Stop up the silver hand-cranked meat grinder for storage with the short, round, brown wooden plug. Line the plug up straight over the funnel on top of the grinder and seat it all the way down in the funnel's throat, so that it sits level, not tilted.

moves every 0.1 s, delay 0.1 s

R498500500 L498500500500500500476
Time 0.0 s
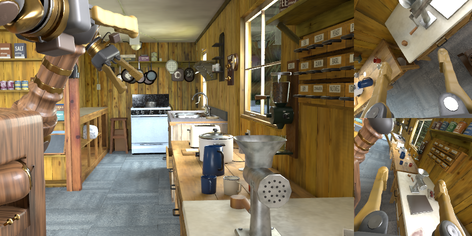C504 R470478392529507595595487472100e398497291 L467495532568573501466533412100e440461460

L504505503500499500500
L512513507499497499500
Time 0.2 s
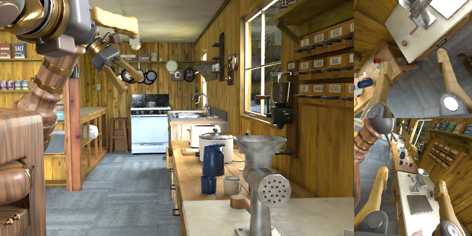C504 R470478392529507595595487472100e398498291 L467495532568573501466533412090e440461460

L526525513497494498500
L538535518496490497500
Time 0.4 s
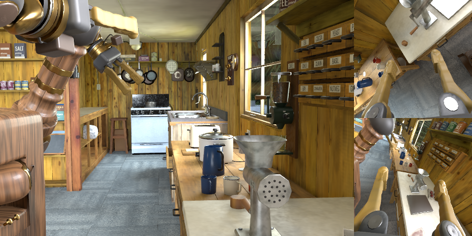C504 R470478392529507595595487472100e398498291 L469497533569573502467533412076e441462460

L546542522495486496500
L551544524494484496500
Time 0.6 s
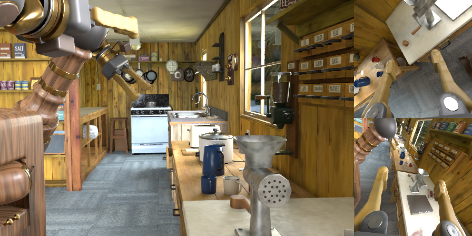C504 R470478392529507595595487472100e398498291 L476503536569572503472531409076e444464461

L553545525493482495500e545541503
L555544526493482495500
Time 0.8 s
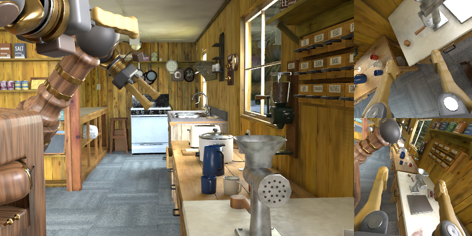C504 R470478392529507595595487472100e398498291 L484510539570571507480529406076e450468462

L556544526493482495500
L556543526494482495500
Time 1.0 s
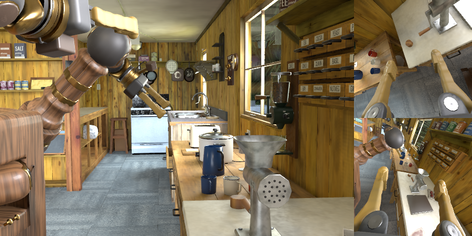C504 R470478392529507595595487472100e398498291 L493517543571570511490525404076e456473464

L556543525494482495500
L556544525494482495500
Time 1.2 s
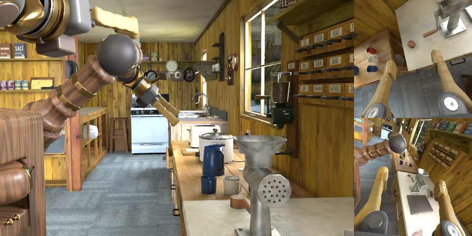C504 R470478392529507595595487472100e398498291 L502523547571569515500522402076e461478465

L556545525493482494500
L555546525493482494500
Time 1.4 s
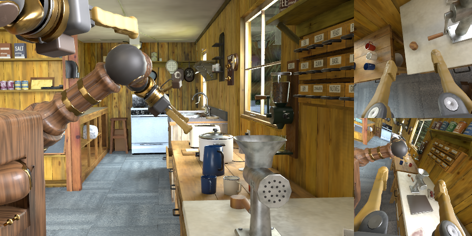C504 R470478392529507595595487472100e398498291 L511530551571568519509518402076e465483466

L554547525493482494500
L552548524494482495500
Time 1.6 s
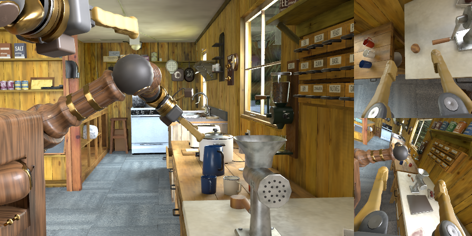C504 R470478392529507595595487472100e398498291 L520538555571566524519514403076e469489468

L550551523494482495500
L548554522494482495500
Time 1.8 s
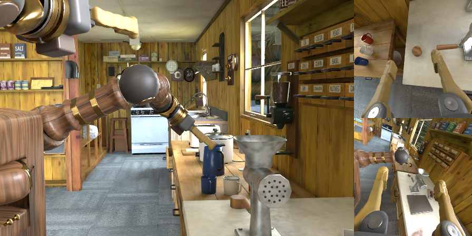C504 R470478392529507595595487472100e398498291 L528545558570566528528510405076e472494470

L544557521494483495500
L541560520494485495500
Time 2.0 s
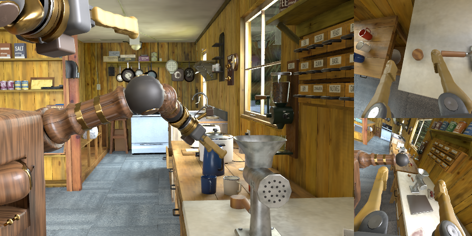C504 R470478392529507595595487472100e398498291 L536554562568565532537506407076e475500473

L535561518496488496500
L530560515
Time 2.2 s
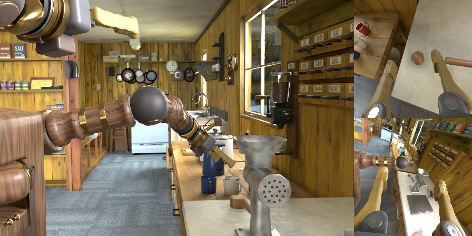C504 R470478392529507595595487472100e398498291 L542563565567565535545502411076e477507476

L522554511499496498500
L515546508
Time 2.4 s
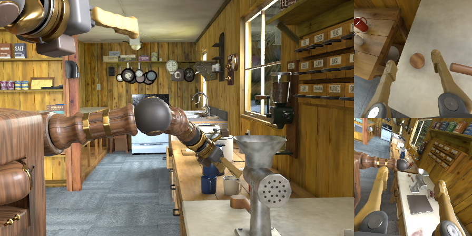C504 R470478392529507595595487472100e398498291 L547572567566565537549501413076e479513479

L508532505
L503519502
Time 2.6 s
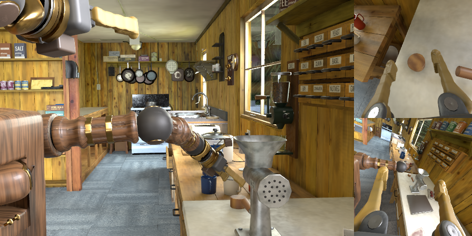C504 R470478392529507595595487472100e398498291 L550579569566564538549500413076e480519482

hold
hold
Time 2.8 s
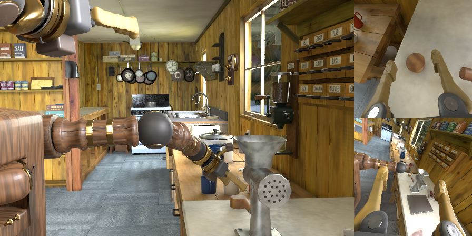C504 R470478392529507595595487472100e398498291 L551582569567564538549500413076e480522483

hold
hold
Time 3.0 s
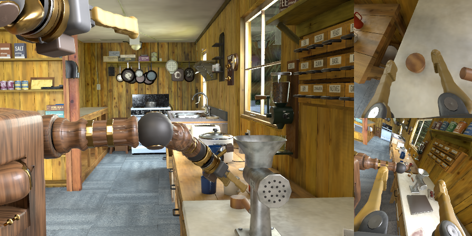C504 R470478392529507595595487472100e398498291 L551583569567564538549500413076e480523484

hold
hold
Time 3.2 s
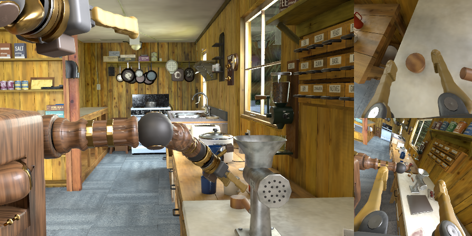C504 R470478392529507595595487472100e398498291 L551583569567564538549500413076e480523484

L496499499
hold
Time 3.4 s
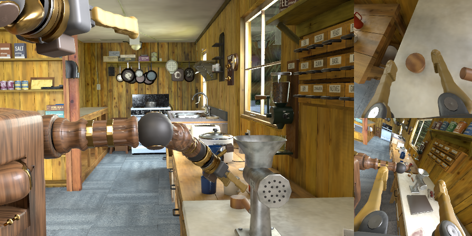C504 R470478392529507595595487472100e398498291 L551583569567564538549500413076e480523484

hold
hold
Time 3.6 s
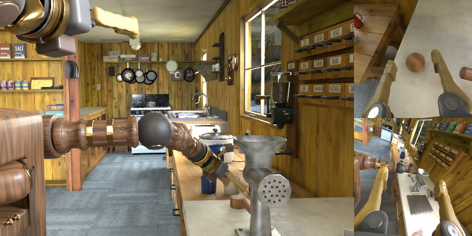C504 R470478392529507595595487472100e398498291 L551583569567564538549500413076e480523483

hold
L500508502
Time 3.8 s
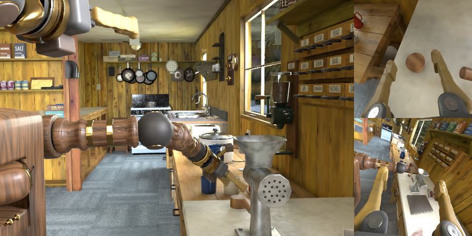C504 R470478392529507595595487472100e398498291 L551583569567564538549500413076e480522483

L502516503
L504523505
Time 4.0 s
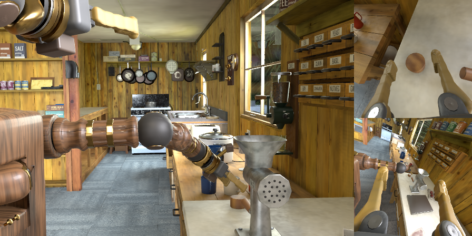C504 R470478392529507595595487472100e398498291 L551583569567564538549500413076e480523484

L505526506499500501500
L504523505
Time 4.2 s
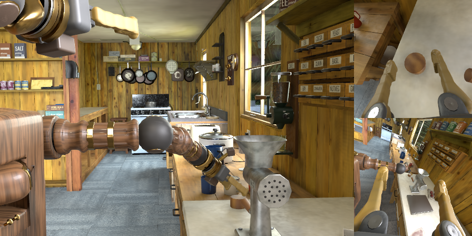C504 R470478392529507595595487472100e398498291 L552587570567564538549500413076e481525485

L503519504
L500512502
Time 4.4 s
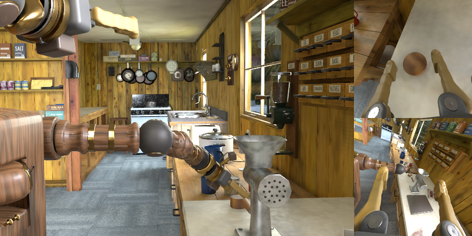C504 R470478392529507595595487472100e398498291 L554591571566565538549500413076e481528487

hold
hold
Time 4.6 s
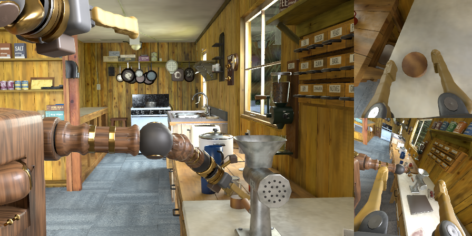C504 R470478392529507595595487472100e398498291 L554593572566565538549500413076e480530489

hold
hold
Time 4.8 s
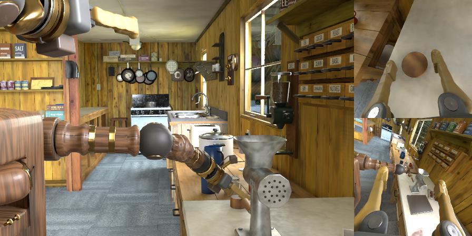C504 R470478392529507595595487472100e398498291 L554593572566565538549500413076e480530489

L496500499500500500460
L496500499500500500460
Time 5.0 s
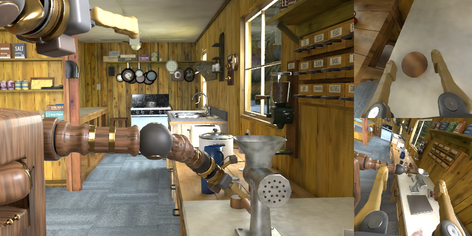C504 R470478392529507595595487472100e398498291 L554593572566565538549500413076e480530489

L496500499500500500460
L497500499499500500460
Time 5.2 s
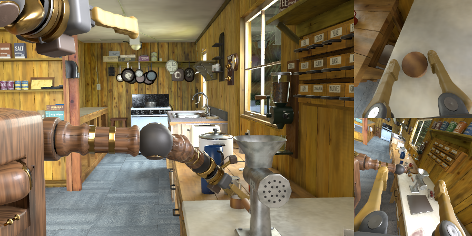C504 R470478392529507595595487472100e398498291 L554593572566565538549500413055e480530489

L497500499499500500490
L497500499499500500490
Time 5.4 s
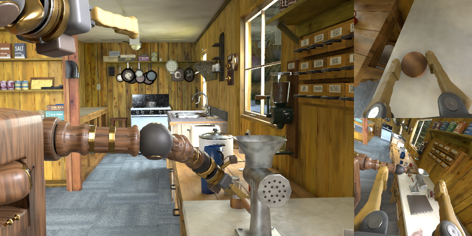C504 R470478392529507595595487472100e398498291 L554593572566565538549500413053e480530489

L496500499500500500490
hold
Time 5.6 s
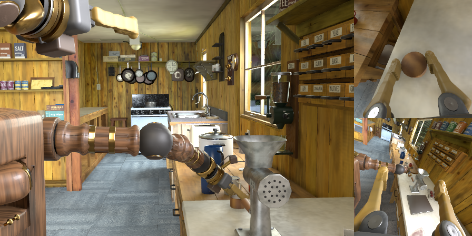C504 R470478392529507595595487472100e398498291 L554593572566565537549500413053e480530489

hold
hold
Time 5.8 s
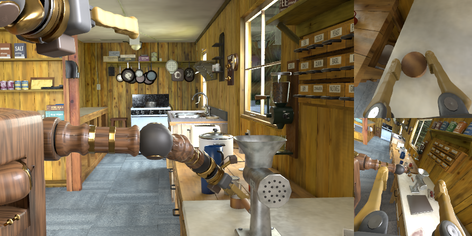C504 R470478392529507595595487472100e398498291 L554593571566565538549500413053e480530489

Le499503507
L496501499e499493513
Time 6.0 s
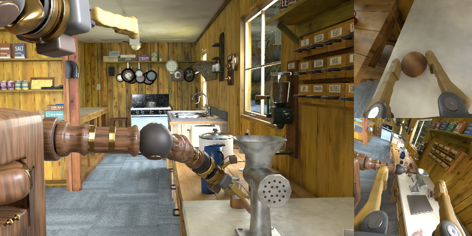C504 R470478392529507595595487472100e398498291 L554593572566565538549500413053e480530489

Le497481520
Le496475526
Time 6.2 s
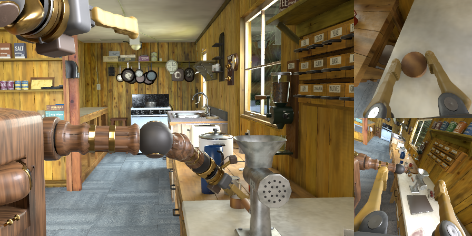C504 R470478392529507595595487472100e398498291 L554593571566565538549500413053e480529489

L496501499e494474529
L496501498e492476530
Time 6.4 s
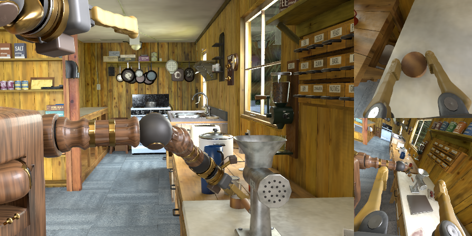C504 R470478392529507595595487472100e398497290 L554593572566564538550500413053e480524492

L496502497e491480531
L496501496e489481532
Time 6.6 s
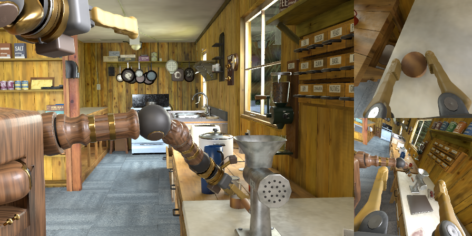C504 R470478392529507595595487472100e398498291 L554593572566564538550500413053e479519496

L496494496e489482529
L496483495e490480521
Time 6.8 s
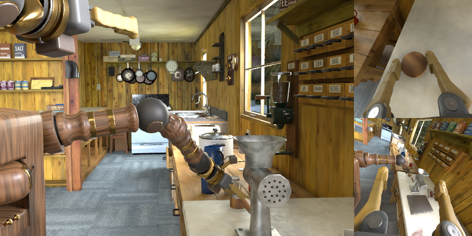C504 R470478392529507596595487472100e398498291 L554593572566564538550500413053e478514500

L496466493499501501500e489472514
L494450490
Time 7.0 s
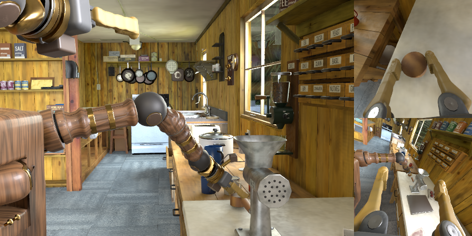C504 R470478393529507596595487472100e398498291 L554590572566564538550500413053e476510503

R497499500 L494438486499502501500
L494431482499504500500
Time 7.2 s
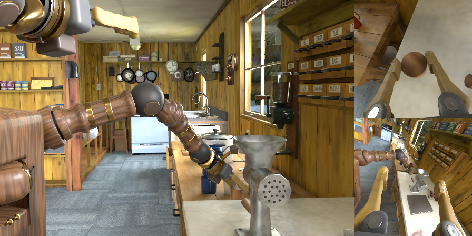C504 R470478392529507596595487472100e398498291 L554582571566565538549500413053e474504504

L495428477500507500500
L496428473500510499500
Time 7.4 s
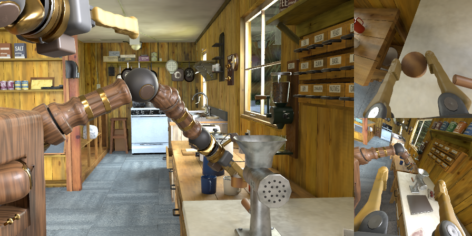C504 R470478392529507596595487472100e398498291 L555571568567565536548500412053e470494505

L496430468500513499500
L497431464500514500500
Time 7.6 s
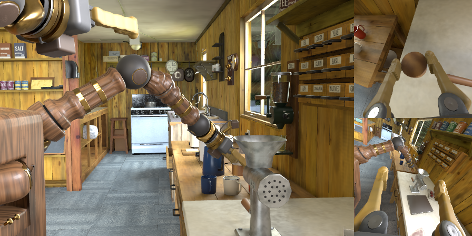C504 R470478393529507596595487472100e398497291 L555560564569565532543500410053e465486505

L498433459500515500500
L499435456500515500500e495484466
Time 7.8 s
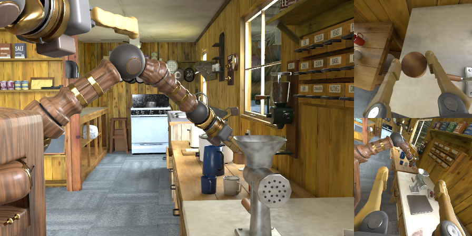C504 R470478393529507596595487472100e398497291 L555550558571565527536500407053e461479501

L499439451500515500500
L499442449500515500500
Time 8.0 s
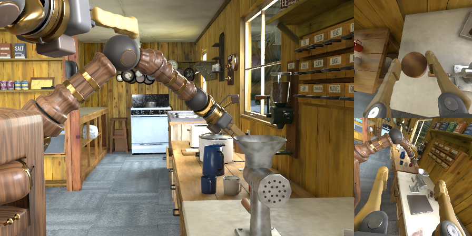C504 R470478392529507596595487472100e398497291 L555540551573565521528500404053e459474496

L499445444500515500500
L500449440500516500500
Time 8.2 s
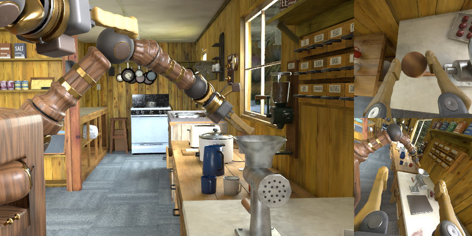C504 R470478393529507596595487472100e398497291 L555531543575565515520500402053e455470491

L500456435500515500500
L500463432500515500500
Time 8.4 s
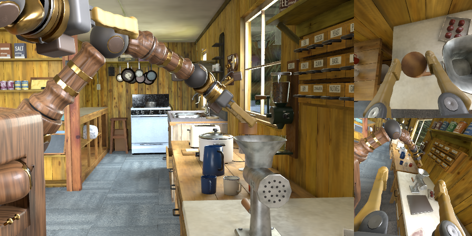C504 R470478392529507596595487472100e398497291 L556523534576565509512500401053e452466486

L500477430500513500500
L500492430500510499500
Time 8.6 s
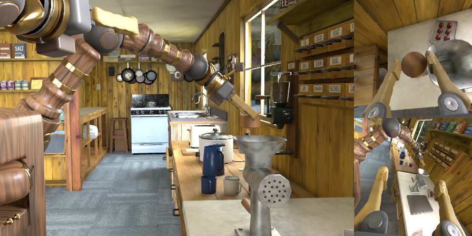C504 R470478393529507596595487472100e398497291 L556517523576565503504500400053e450464481

L500514439
L499532453e513513483
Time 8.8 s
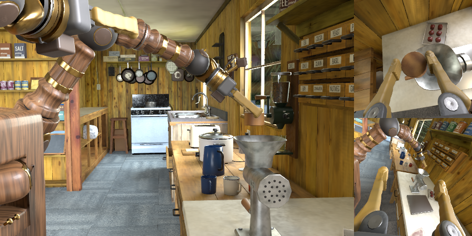C504 R470478392529507596595487472100e398497291 L556516512576565499499500400053e448463475

L498541470499502500500
L498541483
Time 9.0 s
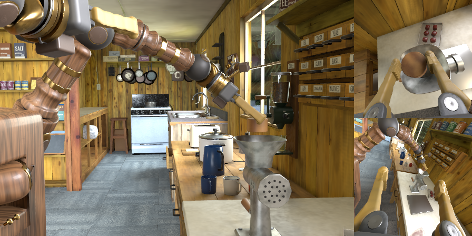C504 R470478392529507596595487472100e398497291 L556521505577564498498500400053e446463471

L497531493
L497518497500500500500
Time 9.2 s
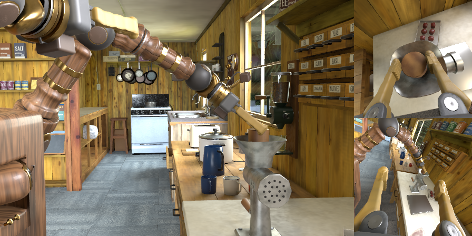C504 R470478393529507595595487472100e398498291 L556528502576564497497500400053e447463471

hold
hold
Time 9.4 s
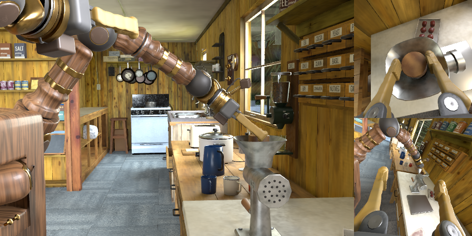C504 R470478393529507595595487472100e398498291 L556531502576565497497500400053e448464472

L497500501
hold
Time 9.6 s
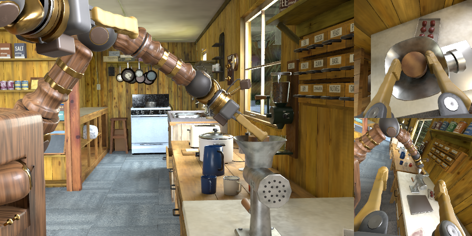C504 R470478392529507595595487472100e398498291 L556531502576565497497500400053e448464472

hold
L498503501
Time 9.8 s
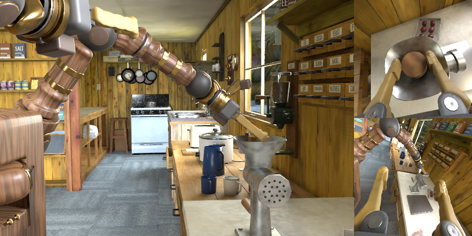C504 R470478392529507595595487472100e398498291 L556531502576565498497500400053e448464472

L498508502
L498513502
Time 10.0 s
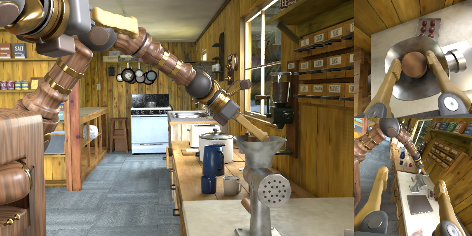C504 R470478392529507595595487472100e398498291 L556531502576565498497500400053e448464472

L498515502
L498514501
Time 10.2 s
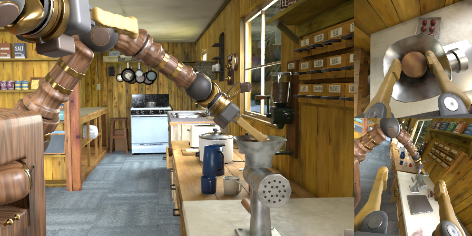C504 R470478392529507595595487472100e398498291 L556534502576565498497500400053e448464473

L497512501
L497509501
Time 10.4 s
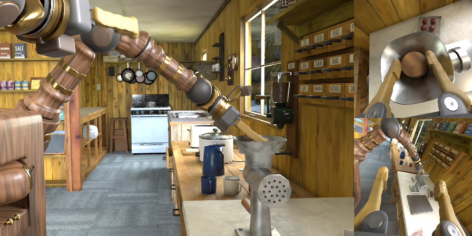C504 R470478392529507595595487472100e398498291 L557536502576564498497500400053e449464474

hold
hold
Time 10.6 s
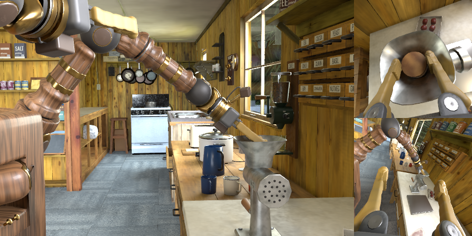C504 R470478392529507595595487472100e398498291 L557536502577564498497500400053e449464475

L497504500
hold
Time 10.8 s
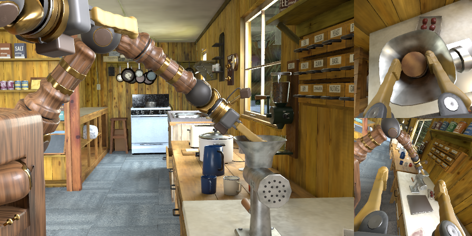C504 R470478392529507595595487472100e398498291 L557537502577564498497500400053e449465475

hold
L497503500500500501510
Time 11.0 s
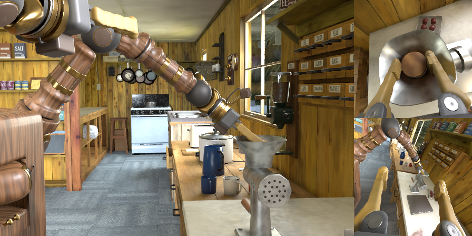C504 R470478392529507595595487472100e398498291 L557537502577564498497500400053e449465475

L497503500500500501507
hold
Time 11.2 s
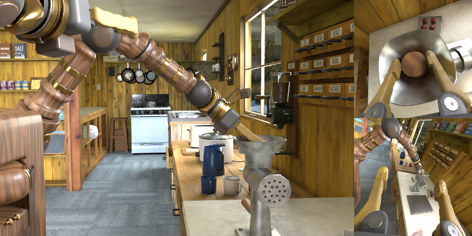C504 R470478392529507595595487472100e398498291 L556537502576565498497500400059e449465475

hold
L497499500
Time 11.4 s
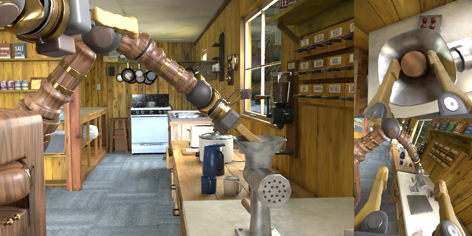C504 R470478392529507595595487472100e398498291 L556537502576565498497500400060e450465475

L498496500
L498492500
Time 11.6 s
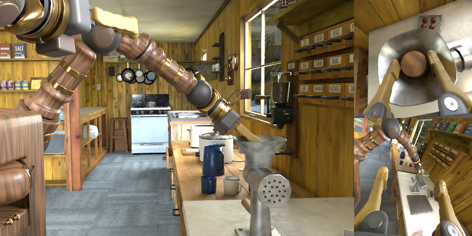C504 R470478393529507595595487472100e398498291 L556537502576565498497500400060e450465475

L498486500
L497484501
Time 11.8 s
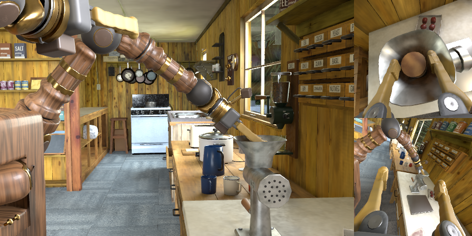C504 R470478392529507595595487472100e398498291 L557536502576565498497500400060e450465474

L497487501
hold
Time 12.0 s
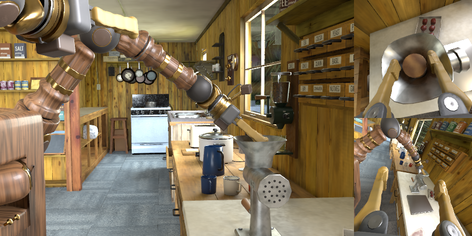C504 R470478392529507595595487472100e398498291 L557534502576565498497500400060e449464473

hold
hold
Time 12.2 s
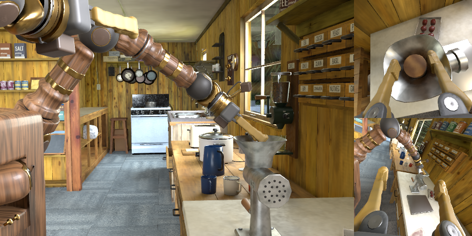C504 R470478392529507595595487472100e398498291 L557533502576565498497500400060e449464473

hold
L497500501500500499460
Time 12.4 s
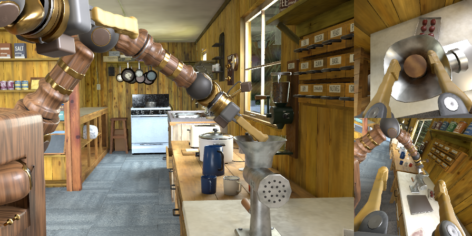C504 R470478392529507595595487472100e398498291 L557533502576565498497500400060e449464473

L497500501500500499460
L497500501500500499460
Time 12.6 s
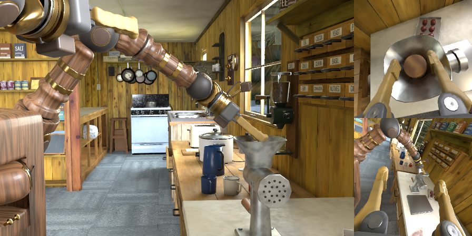C504 R470478392529507595595487472100e398498291 L557533502576565498497500400053e448464473

L498499501500500500460
L498499500500500500475
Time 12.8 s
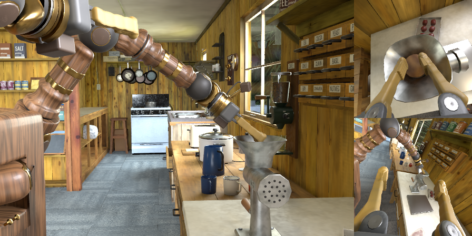C504 R470478393529507595595487472100e398498291 L556533502576565498497500400015e448464473

hold
L497502500
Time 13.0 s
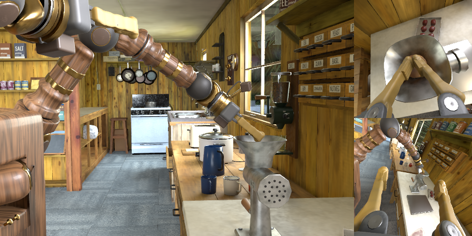C504 R470478392529507595595487472100e398498291 L557533502576565498497500400000e448464473

L497508501
L497515501
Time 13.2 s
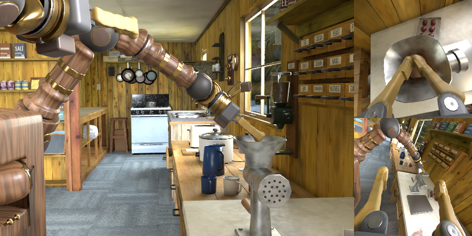C504 R470478392529507595595487472100e398498291 L557533502576565498497500400000e448464473

L497521501
L497522501
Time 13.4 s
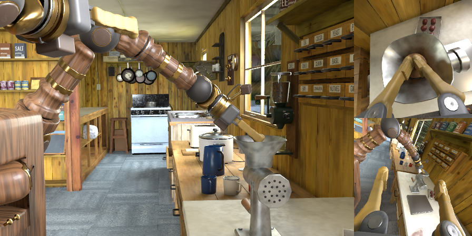C504 R470478392529507595595487472100e398498291 L557535502576565498497500400000e449464474

L497522501
L498520501
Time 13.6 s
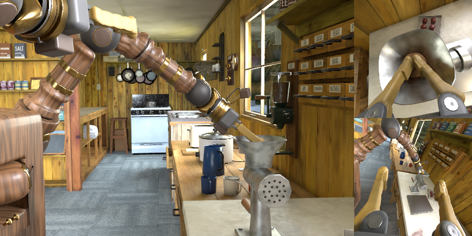C504 R469478392529507595595487472100e398498291 L556537502577564498497500400000e450465475

L498515501
hold
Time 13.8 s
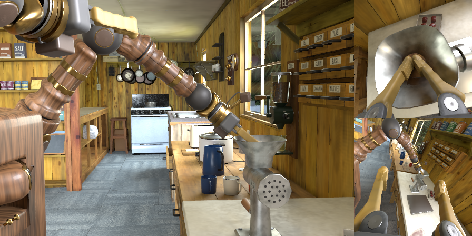C504 R470478392529507595595487472100e398498291 L557540502577564498497500400000e450465476

hold
hold
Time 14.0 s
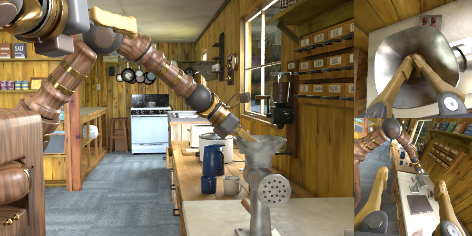C504 R469478392529507595595487472100e398498291 L557540502577564498497500400000e451465476

hold
L496490501500500501540
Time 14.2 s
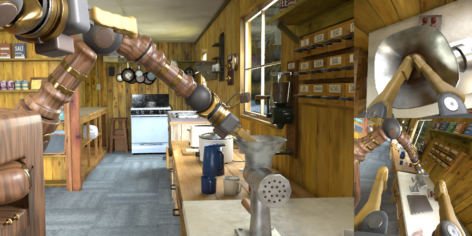C504 R470478392529507595595487472100e398498291 L557540502577564498497500400000e450465476

L495470501500500501540
L490448501500500501540
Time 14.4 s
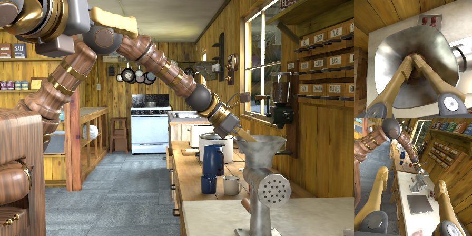C504 R470478392529507595595487472100e398498291 L556539502577564498497500400007e450465476

L483432500500500500540
L474432500500500500540
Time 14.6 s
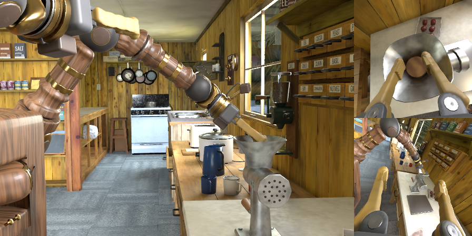C504 R470478393529507596595487472100e398498291 L556531502576564497497500400049e448464474

L468439501500500500540
L468452502500500500531
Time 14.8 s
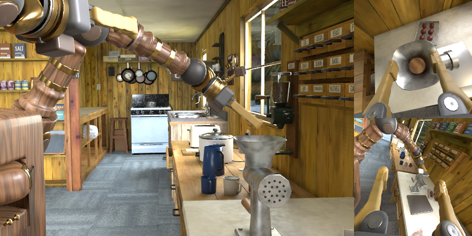C504 R470478392529507596595487472100e398498291 L552520502577564497497500400078e443461470

L470465501
L478479501
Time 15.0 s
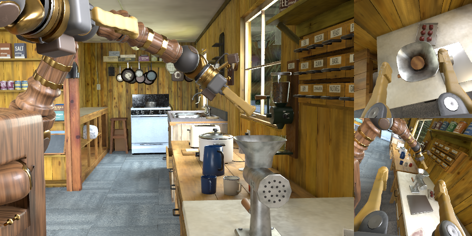C504 R470478393529507596595487472100e398498291 L547513503577564497497500400100e438459467

hold
hold
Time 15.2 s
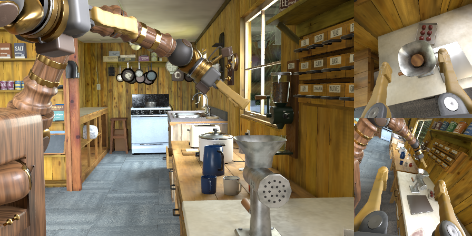C504 R470478392529507596595487472100e398498291 L544509503577564497497500400100e435457465

hold
L498499500
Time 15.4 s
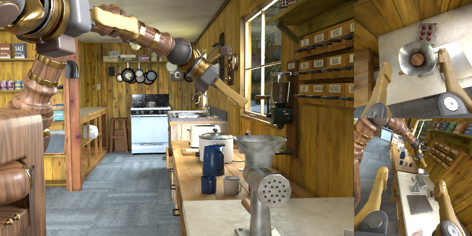C504 R470478393529507596595487472100e398498291 L543509503576564497497500400100e434457465

hold
hold
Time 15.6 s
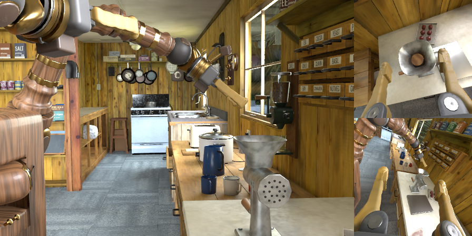C504 R470478392529507595595487472100e398498291 L543509503576564497497500400100e434457465

hold
hold
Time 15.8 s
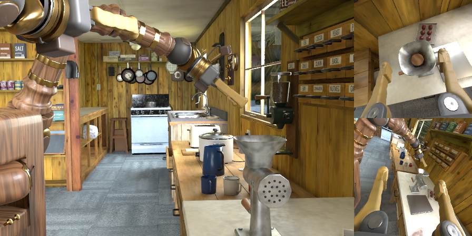C504 R470478392529507595595487472100e398498291 L543509503576564497497500400100e434457465

hold
hold
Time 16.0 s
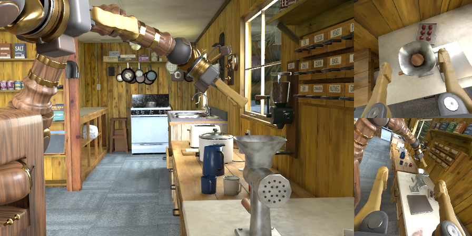C504 R470478392529507595595487472100e398498291 L543509503576564497497500400100e434457465

hold
hold
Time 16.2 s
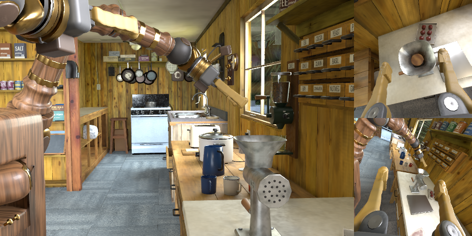C504 R470478392529507595595487472100e398498291 L543509503576564497497500400100e434457465

hold
hold
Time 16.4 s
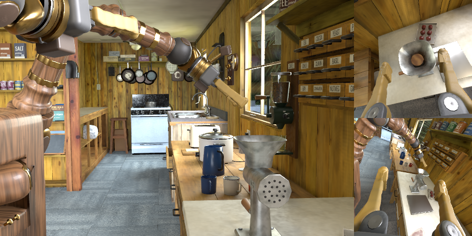C504 R470478392529507595595487472100e398498291 L543509503576564497497500400100e434457465

hold
hold
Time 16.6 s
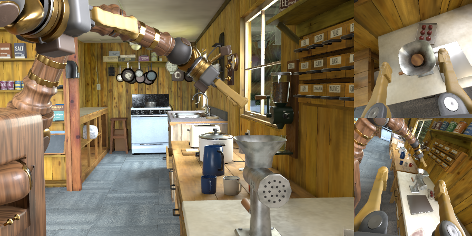C504 R470478392529507595595487472100e398498291 L543509503576564497497500400100e434457465

hold
hold
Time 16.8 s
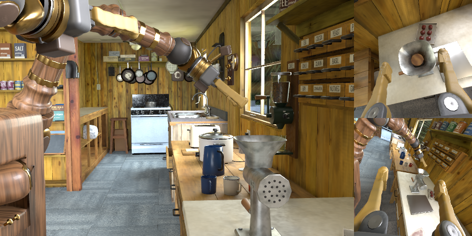C504 R470478392529507595595487472100e398498291 L543509503576564497497500400100e434457465

done
